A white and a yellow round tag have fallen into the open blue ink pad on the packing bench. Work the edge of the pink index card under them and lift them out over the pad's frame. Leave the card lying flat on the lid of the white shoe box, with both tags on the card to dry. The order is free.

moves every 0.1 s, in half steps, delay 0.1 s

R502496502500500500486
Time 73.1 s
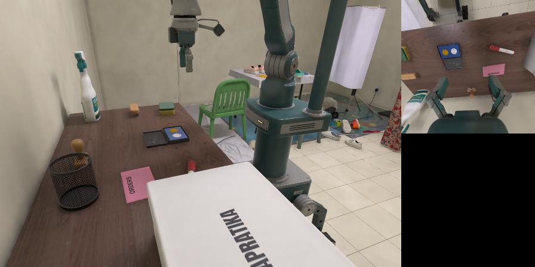C525 R491529411500600500527500404070

R497504493
R489516482499498504500
R478532463497496506500
R468546445497496507500
R463558436496496509500
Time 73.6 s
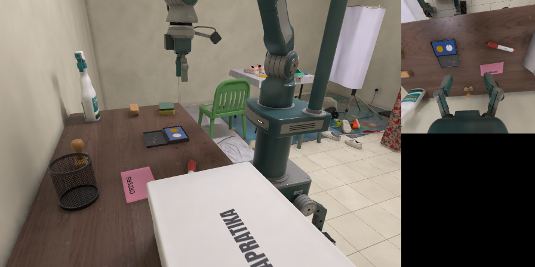C525 R486536403497600499529500404056

R462558434496496509500
R462558434496496509500
R462558432496494509500
R462558432496494509500
R462558434496494511500
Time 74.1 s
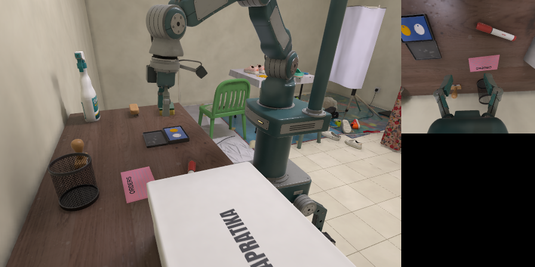C525 R475553384489599496534500406056

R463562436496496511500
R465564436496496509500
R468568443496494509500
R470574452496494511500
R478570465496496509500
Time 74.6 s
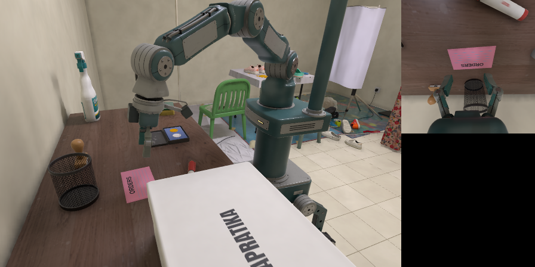C525 R465573367480598493538501408056

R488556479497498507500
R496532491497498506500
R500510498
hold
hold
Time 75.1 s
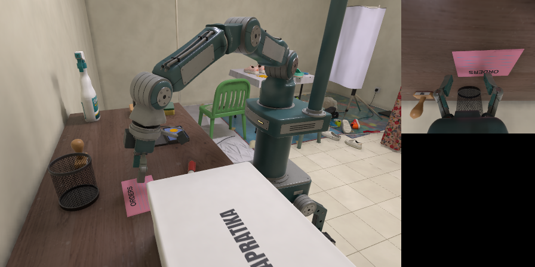C525 R464582364477597491539501408056

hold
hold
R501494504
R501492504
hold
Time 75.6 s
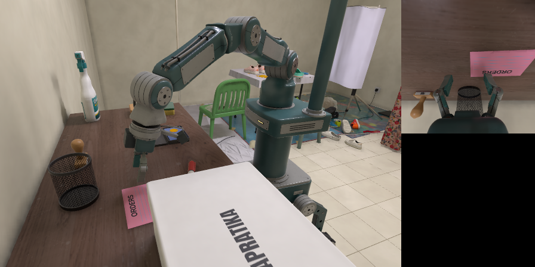C525 R464581364477597491539501408056

hold
R506498489498500502500
R511498474497500506500
R519500455496500509500
R521504441493502513500
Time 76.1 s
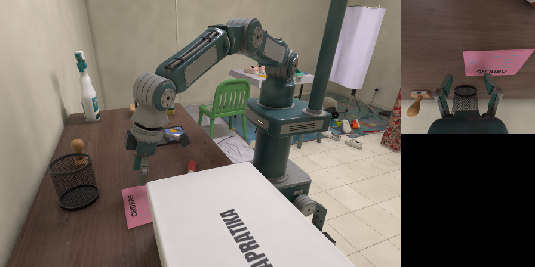C525 R466581358474596489539500408056

R524512435493502513500
R521518443493502513500
R512522468
R506522491
R500516502
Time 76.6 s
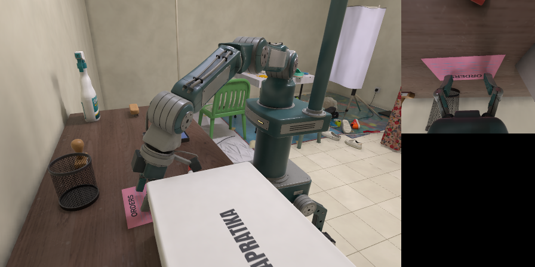C525 R470587346466593486538500408056

R501512504
R500504508500502500500
R499502516500506500500
R499502528500514498500
R497502540502522498500
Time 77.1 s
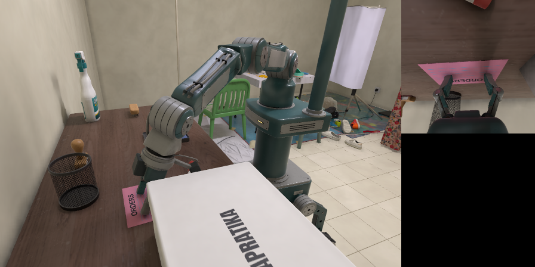C525 R469589348465593487533499406056

R495502546502524498500
R495502546500526498500
R498502544501526496500
R500502545503526496500
R499502547502528498500
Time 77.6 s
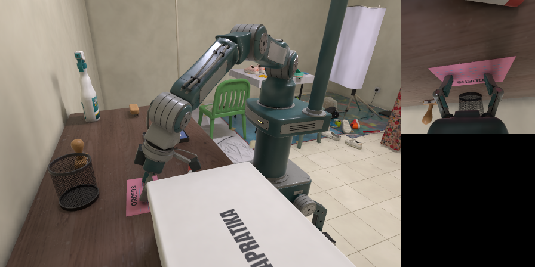C525 R468589359465594496510499401057

R500502545500528498500
R499502536501524496500
R501502527502516498500
R501502516502508500500
R502502509
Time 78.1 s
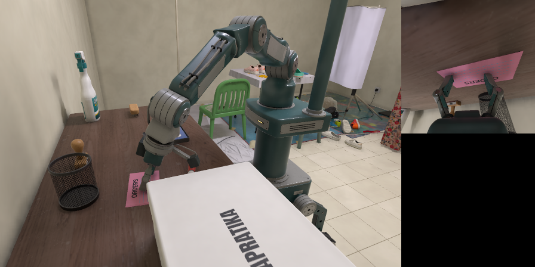C525 R468589367466594502492499400056

hold
hold
R501494504502500498513
R502490502
R503490494500490498500
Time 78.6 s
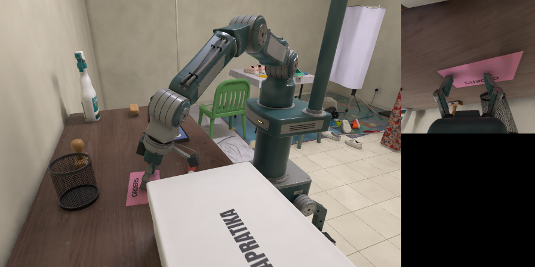C525 R468588367467594503491500400062

R505490487499478496500
R505492483499472494500
R506496481501468494500
R506500479501466492500
R506502481501466492500
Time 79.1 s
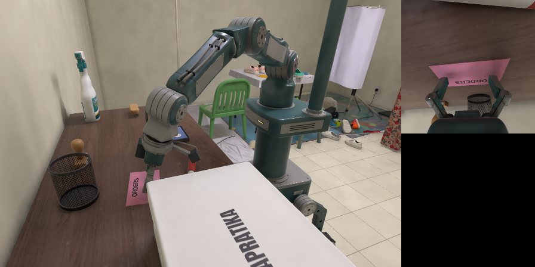C525 R469588362473596496518501402070

R505500485499472494500
R504502489499480496500
R501504494500488498500
R502508500
R501504506500506500500
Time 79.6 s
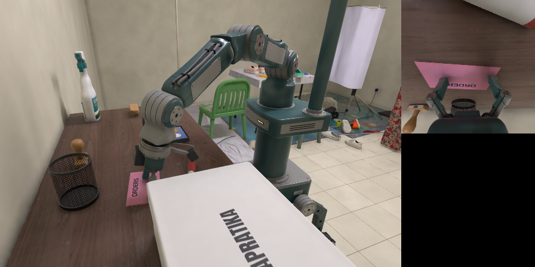C525 R470590359477597492534500406070

R498500512498514500500
R496500522500524500500
R494500529500532500500
R494500533500538500500
R494500533500538500500
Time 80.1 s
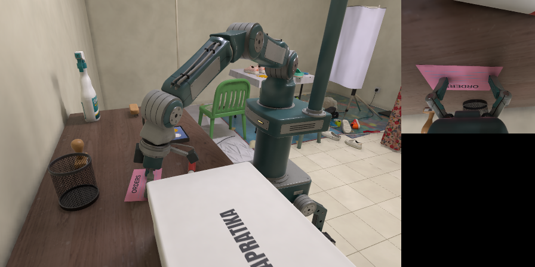C525 R468590364476597498507500400070

R496500532500538500500
R498500532500538500500
R498500532502538500500
R498500534502538500500
R500500535500538500500
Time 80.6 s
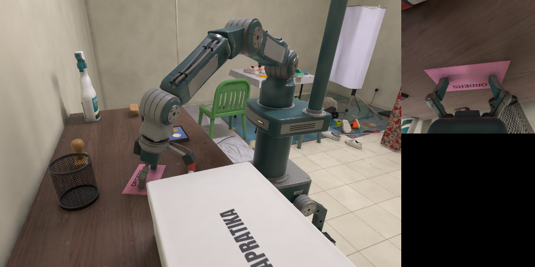C525 R467590372477597506472499404070

R500500535500540500500
R502500533502538500500
R502500533502538500500
R504500533500538500500
R504500533500538500500
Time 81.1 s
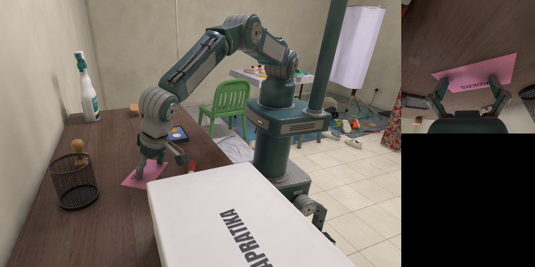C525 R467590380480597513443499418070

R504500533500538500500
R506500534500538500500
R508500532500536498500
R508500532502536498500
R508500532502538500500
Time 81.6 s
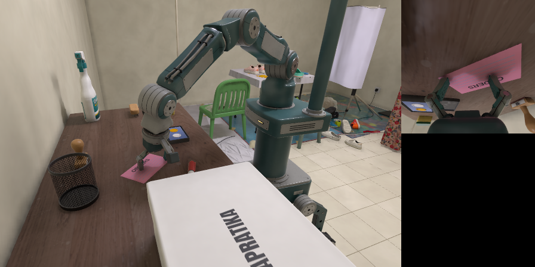C525 R469590389487597520416500446070

R508500532500536500500
R507500526500530498500
R507500520502522498500
hold
R503500507500504500500
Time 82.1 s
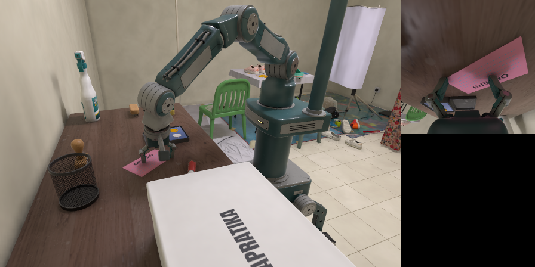C525 R470590393491597522407500464070

hold
hold
R502494502
R502488502500498498500
R498486500500488500500
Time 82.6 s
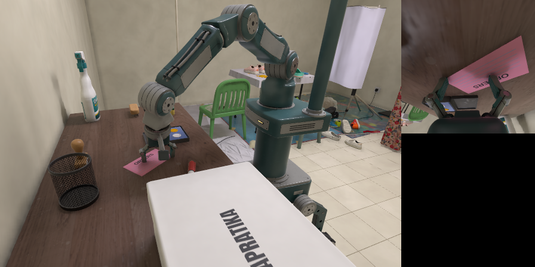C525 R470590394492597523407500464070

R493488495500478500500
R491492492500472500500
R491492494500468500500
R489492494500466500500
R489492492500464500500
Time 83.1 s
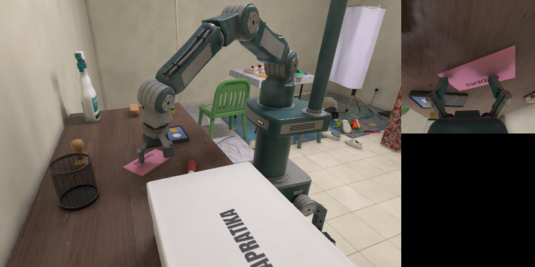C525 R467588391485597519421500438070

R489494492500464500500
R489494492500466500500
R489496494498466500500
R489496494498466500500
R489498494500466502500
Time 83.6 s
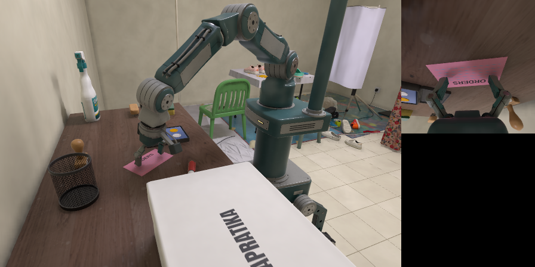C525 R464588389481597514443500418070

R491500492500464502500
R491500492500464500500
R489500494500468500500
R491500494500472500500
R494500497500478500500
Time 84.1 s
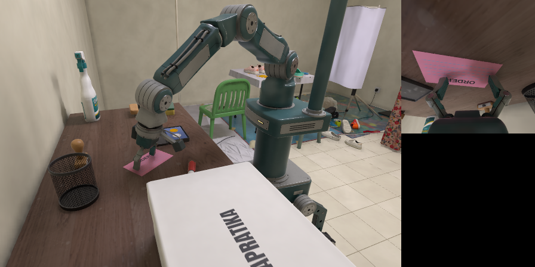C525 R461589387477597507471500404070

R498504500500488500500
R502508502
R507504503498506500500
R517500507498514500500
R530500512500524500500
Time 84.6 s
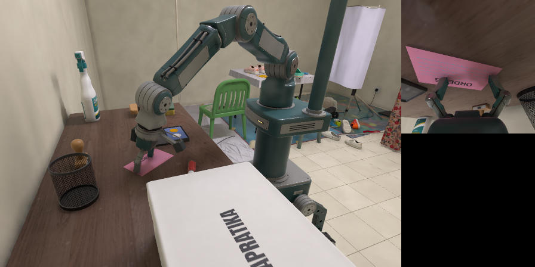C525 R463590387477597507470500405070

R539500518500534500500
R545500521500538500500
R547500521500540500500
R547500521500540500500
R549500523500538500500
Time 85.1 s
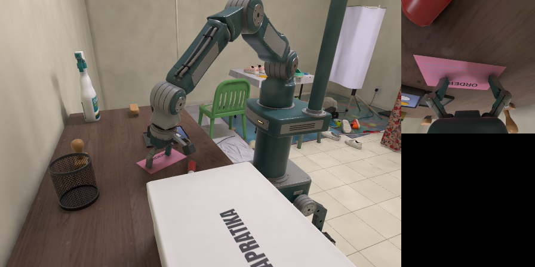C525 R473590391480597514441499419070

R548500527500538500500
R549502530500540498500
R551502530500540498500
R551502530500538500500
R542502526502530500500
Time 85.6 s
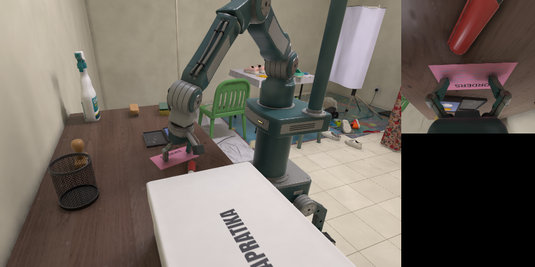C525 R487590398486597519416499446070

R530500522502522498500
R518500514500512498500
hold
hold
hold
R501494504
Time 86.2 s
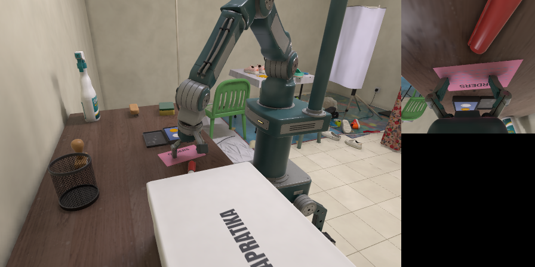C525 R491590401489597521411500455070

R497488504
R481484505500498500500
R465484504500496500500
R458494504
R464504506500498500500
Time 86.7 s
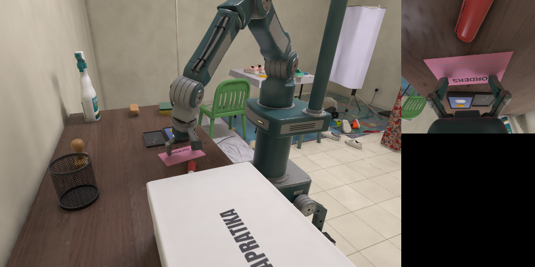C525 R484588401489597521412500453070

R479508504
R495508503
R509506508500498500500
R519502516500494500500
R538502527500490500500
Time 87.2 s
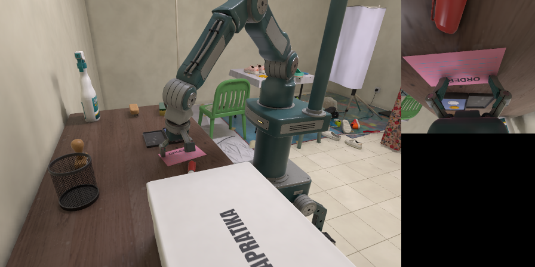C525 R483590403488597521413500451070

R554502537500486500500
R562502540500482500500
R562502540500476500500
R562502538502472498500
R561502534502470498500
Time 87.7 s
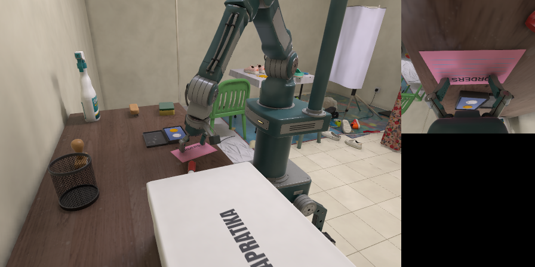C525 R498590412484597518424499435070

R550502526500474498500
R537502519500480498500
R521498510502488498500
R509492506
R502476502
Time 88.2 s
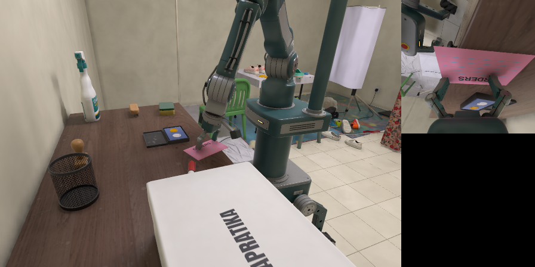C525 R506590416482597516435500424070

R500462502
R500470502
R500486502
hold
hold
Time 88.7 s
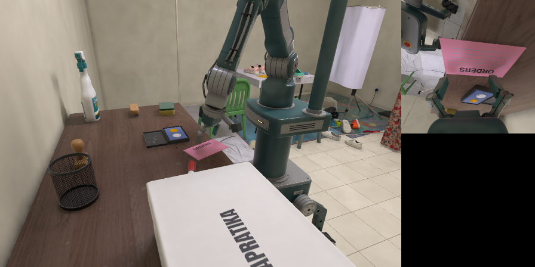C525 R506585416482597516434500424070

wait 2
R504496501490506500460
R508494501482510499460
R510492502476514498460
R512490500470518496466
R514490501468520498500
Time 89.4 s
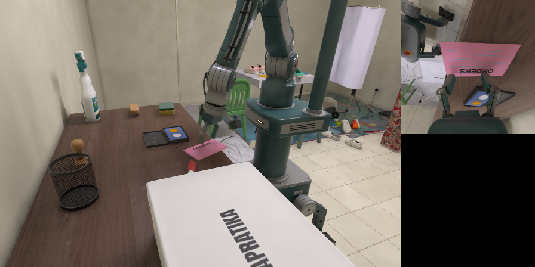C525 R507584416484599504428491431029

R514490501467522500500
R514490501469522502500
R514490501469522504500
R514490501470522507500
R516490501472522509500
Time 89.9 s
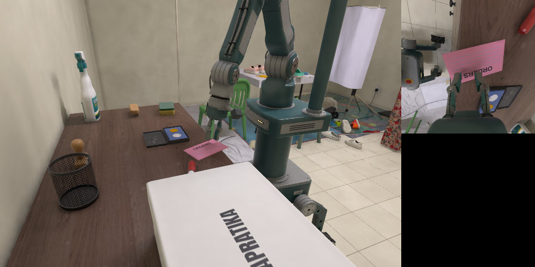C525 R511582415480596478416472453024

R516490499471522511500
R518490499471522513500
R520490500474522518500
R520490502478522520500
R520490502479520525500
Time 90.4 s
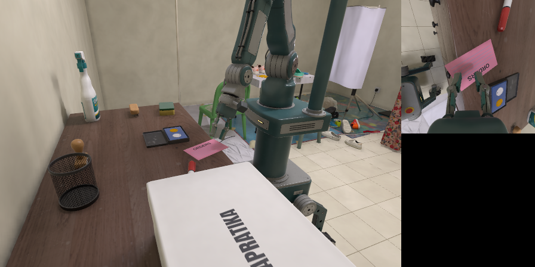C525 R516580415462584461414452481024

R520490502483518527500
R520490502486516530500
R522492502490514533500
R522492504493510535500
R520492504495508538500
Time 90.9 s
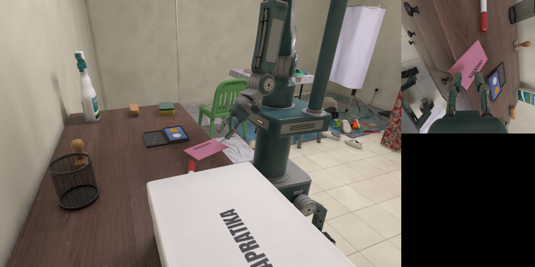C525 R521578415435564459430429501024

R520492504497508538500
R520492502499506536500
R520494502501504537500
R518496501503504539500
R518494501503504539500
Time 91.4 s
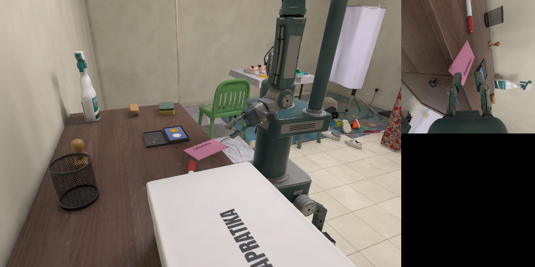C525 R526577416415537463459409504024

R518494501503502537500
R518496501505502538500
R516496503505502538500
R512496502503502529500
R510496502500502520500
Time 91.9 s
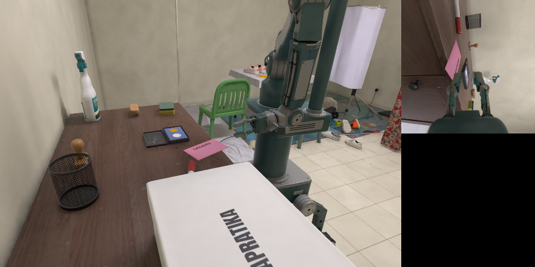C525 R531576416406505466495400500024

R506498503500500512500
hold
hold
R500496500
R500498500
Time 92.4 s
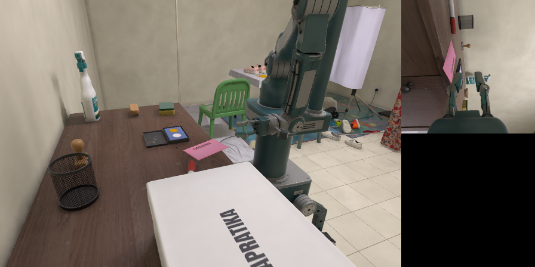C525 R532576416406500466500400500024

R496510501
R494524501
R490536498
R486542497
R480540496
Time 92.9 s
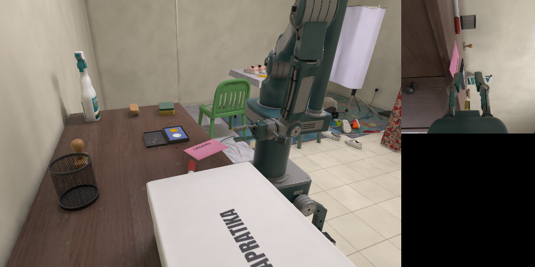C525 R529584415406500466500400500024

R475534493
R471522491
R473508491
R479500494
R486498497
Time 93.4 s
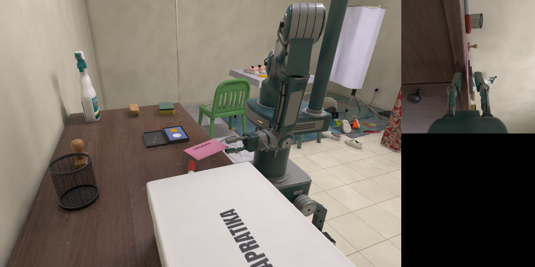C525 R523589413406500466500400500024

R492498499
hold
hold
R502496502
R502496502500502500476
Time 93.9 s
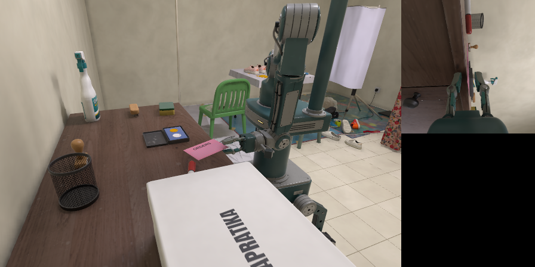C525 R521590412406500466500400500024

hold
R502496502500500500500
hold
hold
R500498502
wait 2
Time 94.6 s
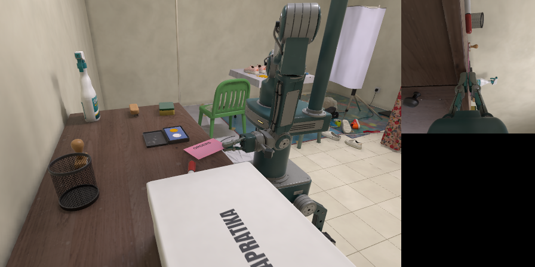C525 R521590413406500466500400500001

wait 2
R502484502
R501470504500502498500
R499458508503510494500
R498450512506516489500
R496442524509522485500
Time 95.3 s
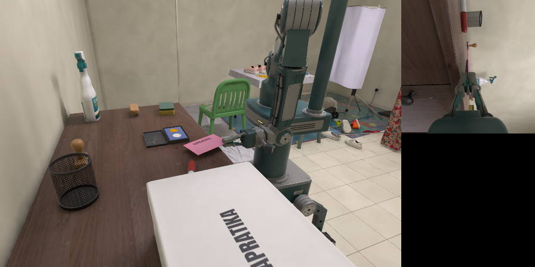C525 R521583413404503471497400498001

R491440539510526481500
R486448552510526481500
R484462562510526481500
R484480562509524483500
R486494554507522487500
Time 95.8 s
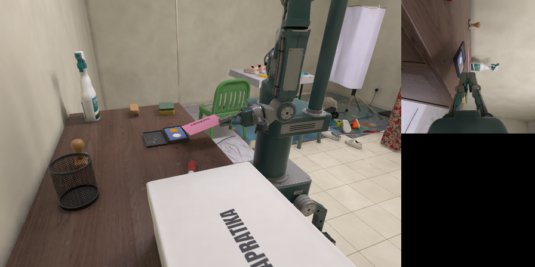C525 R517571427403523497477403492001

R490500541504516491500
R493500527503510494500
R497498514
hold
hold
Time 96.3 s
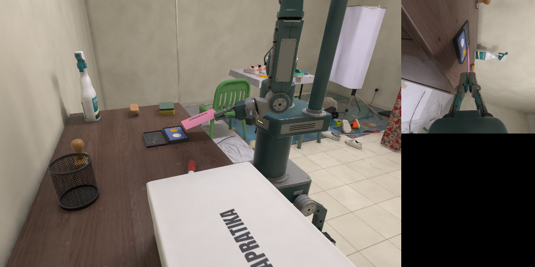C525 R515571433404527506472404492001

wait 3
R500498502
hold
R500498502
hold
hold
R498514502500502498500
R494530501502504498500
R494528499
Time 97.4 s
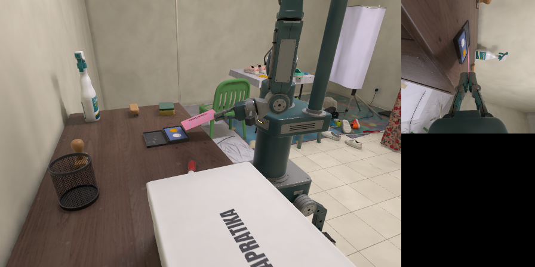C525 R515574433404528507471405491001

R498518500
R500510502
R500508502498500502500
R498508502497500506500
R496510499496498509500
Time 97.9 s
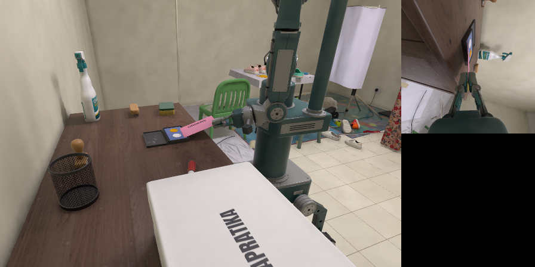C525 R514579433404527507473404492001

R490512498496500511500
R485510495496500511500
R481504494497500507500
R480500496
R488498500
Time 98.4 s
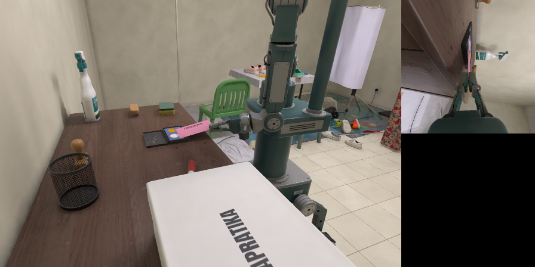C525 R510581432402519506481402495001

hold
hold
R500498500
hold
R498498500
R496496499
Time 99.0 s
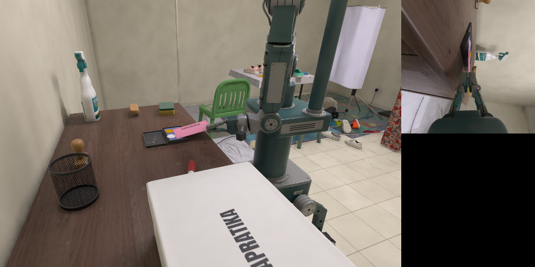C525 R509582431402519506481402495001

R494494499
R494494501502500500500
R496496501509500504500
R498496500515500505500
R498496502519500506500
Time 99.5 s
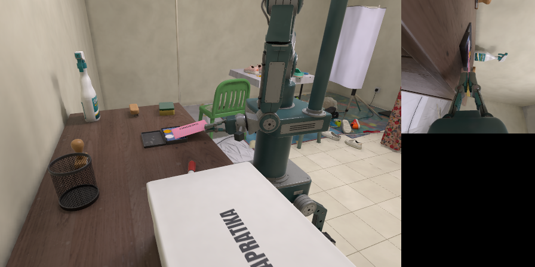C525 R507581430402517507482402490001

R495496503521500506500
R493496507519500506500
R492496511515500505500
R493496515
R492496519
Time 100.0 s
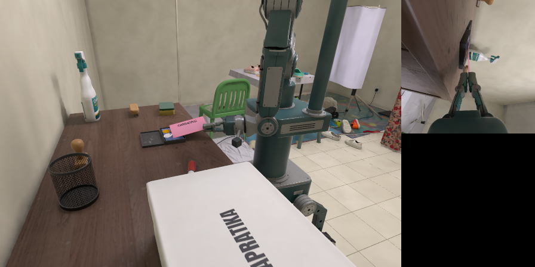C525 R505581432401511509487404474001

R490496519
R491496517
R492496511496500497500
R491496506491500494500
R489496502485500493500
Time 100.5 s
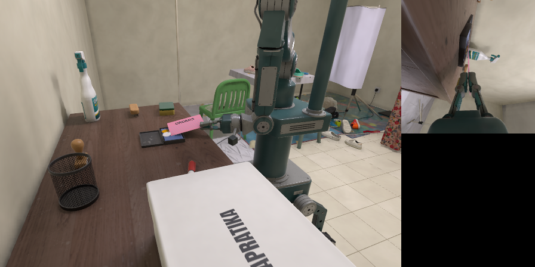C525 R503581435401512509486404476001

R488498500485498495500
R485498495489496496500
R483498493493496497500
R485498493
R489496494
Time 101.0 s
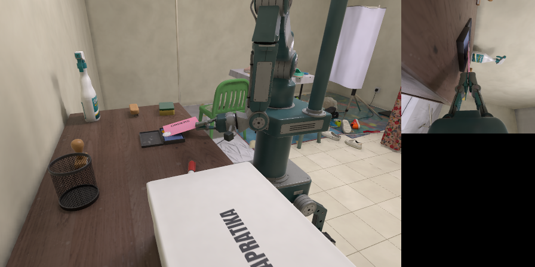C525 R499581434402517506482403485001

R496494497498498500500
R506492503496498499500
R521494516492496499500
R534496525488492500500
R540496526490492500500
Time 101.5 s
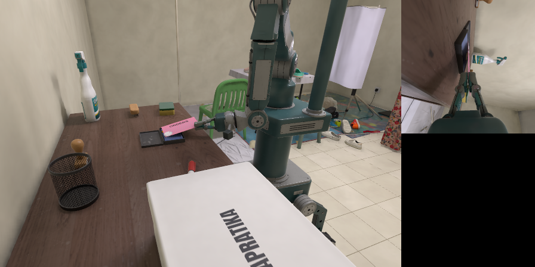C525 R500580435402518502481402489001

R541498522494496499500
R526498513496498499500
hold
hold
R496502499500502500500
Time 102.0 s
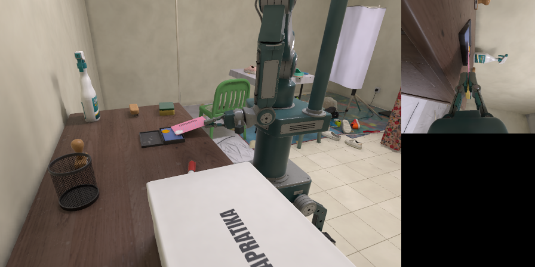C525 R507580438402519498481402493001

R493506497498504500500
R491504496
R488500498
R492498500
R496498501
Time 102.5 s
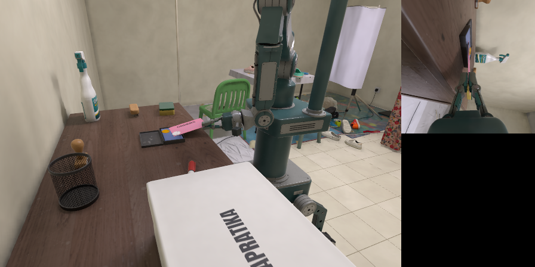C525 R504582437402519500481402494001

R498498502
R496496499
R496496499
R494494501
R496490501493500497500
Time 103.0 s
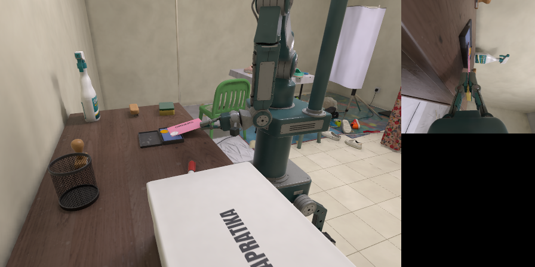C525 R503582437402519500481402494001

R496486501485500495500
R496484499481500494500
R496484499481500492500
R499484496481500492500
R501486492485500495500
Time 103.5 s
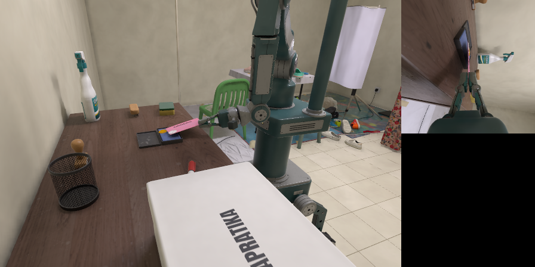C525 R502578436403524497476403508001

R503492486491500496500
R503496484
R503496484
R501496484
R498498487506498501500
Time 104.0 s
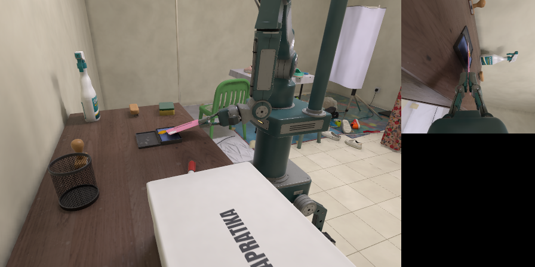C525 R502577432404526495473405514001

R496502491512498502500
R491508494517502505500
R487510493521504506500
R483506495515504505500
R480502498507502503500
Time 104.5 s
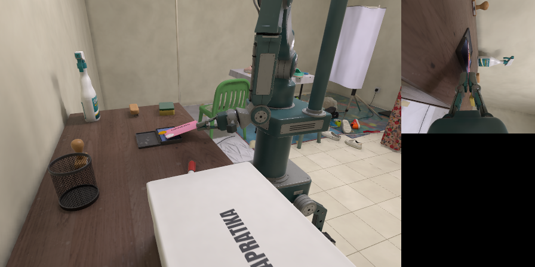C525 R499580429403523500477403501001

R482500501
R487498502
R494496501500502502500
R500494502501502504500
R504494503502502513500
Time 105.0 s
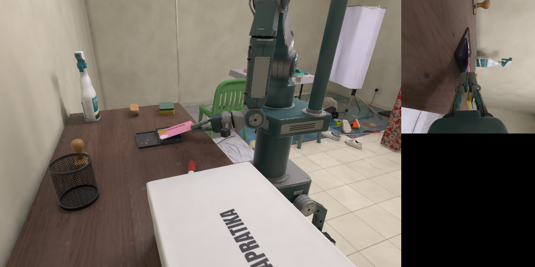C525 R496580428402521502479402499001

R507496503500500520500
R507498503499500516500
R504496503
hold
hold
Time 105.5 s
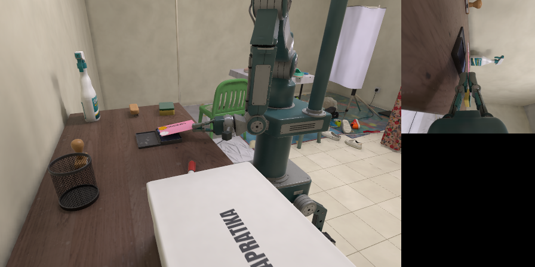C525 R497580428401511502489401498001

R503486496
R506472489500498500500
R513460472498496502500
R519454453498494502500
R527454430498492502500
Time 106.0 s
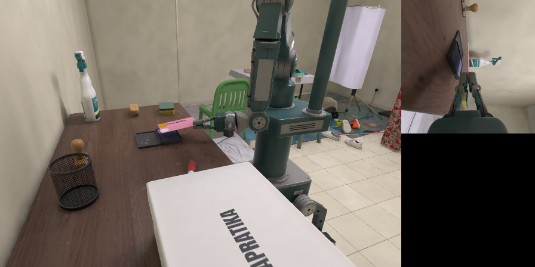C525 R499572422401510499490401499001

R534456415497490504500
R536456407497490504500
R536458407497490504500
R538460407500490502500
R538462405500488502500
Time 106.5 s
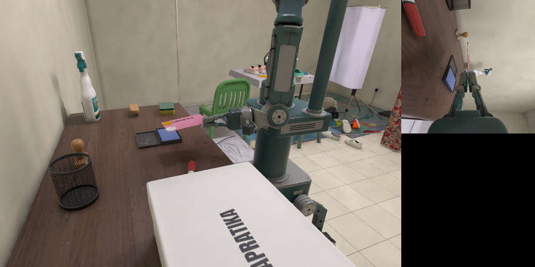C525 R507563399401508492492400500001

R536464405497488504500
R538468405497490504500
R538472405499490504500
R538474403500490502500
R538478405500490502500
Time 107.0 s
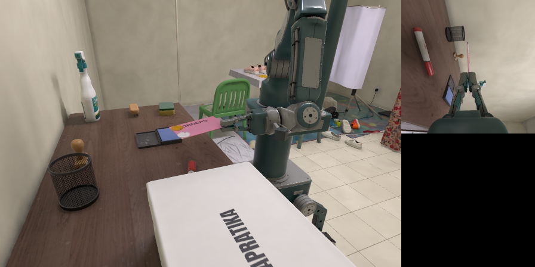C525 R519554370402505482495400500001

R538482403499488504500
R539490401499488504500
R539494401497490504500
R539500401497490504500
R538504405500488502500
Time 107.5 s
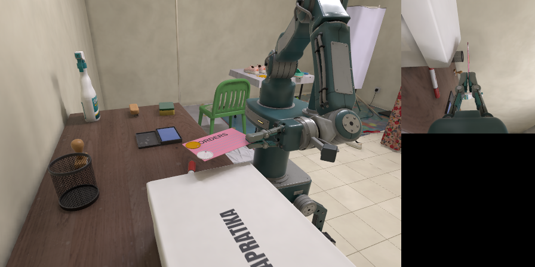C525 R528552345403502474497400501001

R534506417502490502500
R527504430501492504500
R520502449499492504500
R512500468500494502500
R507498485
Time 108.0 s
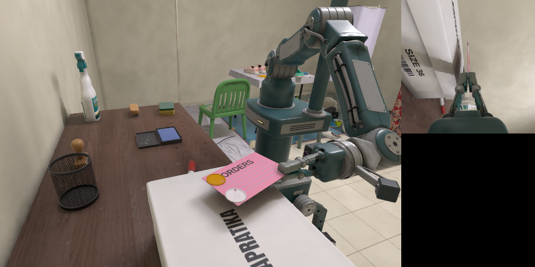C525 R536554325406500467499400500001

hold
R499498504
hold
hold
hold
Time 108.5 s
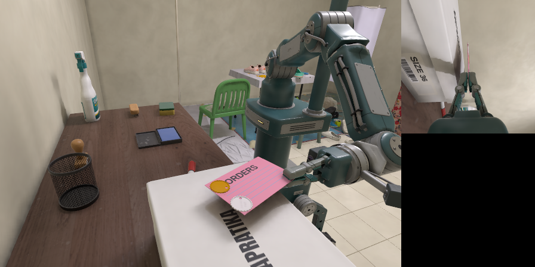C525 R536555323406500466500400500001

R502502502
R502510502
R502518502500500498500
R502520502
R502514502
R502506502
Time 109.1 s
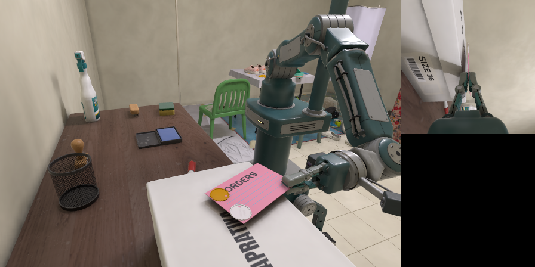C525 R536560323406501466499400500001

R502500502
hold
hold
R499496504
hold
R500496502500500500515
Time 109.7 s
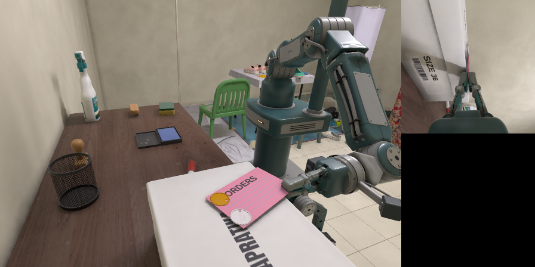C525 R536560324406501466499400500001

hold
hold
hold
hold
hold
R507496505
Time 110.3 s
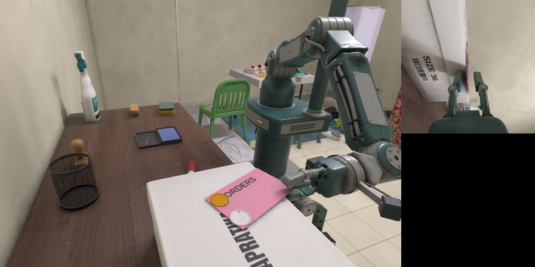C525 R536560323406501466499400500021

R519496510
R532496514
R543496518
R553492522
R565484524
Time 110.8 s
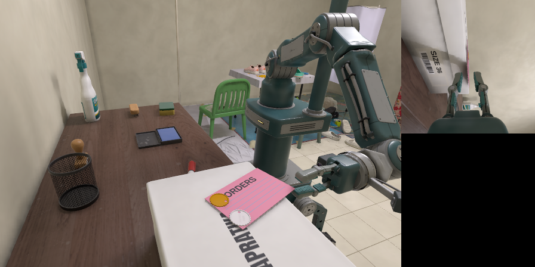C525 R546560327406501466499400500021

R565478524
R553478522
R534484514
R515490507
hold
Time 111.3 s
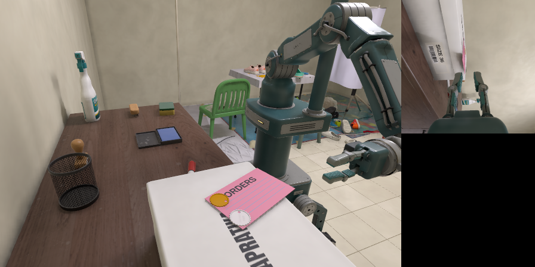C525 R558556331406501466499400500021

hold
hold
hold
hold
hold
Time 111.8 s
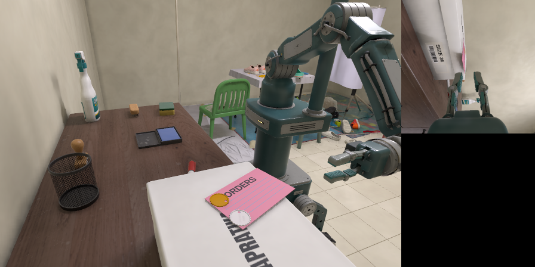C525 R558556331406501466499400500021

hold
hold
hold
hold
hold
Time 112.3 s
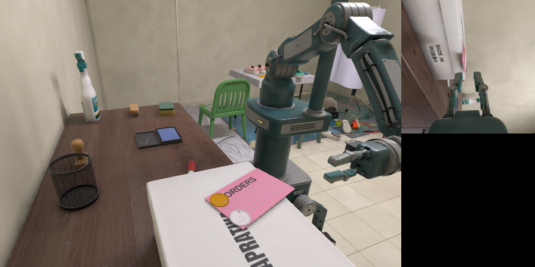C525 R558556331406501466499400500021

done
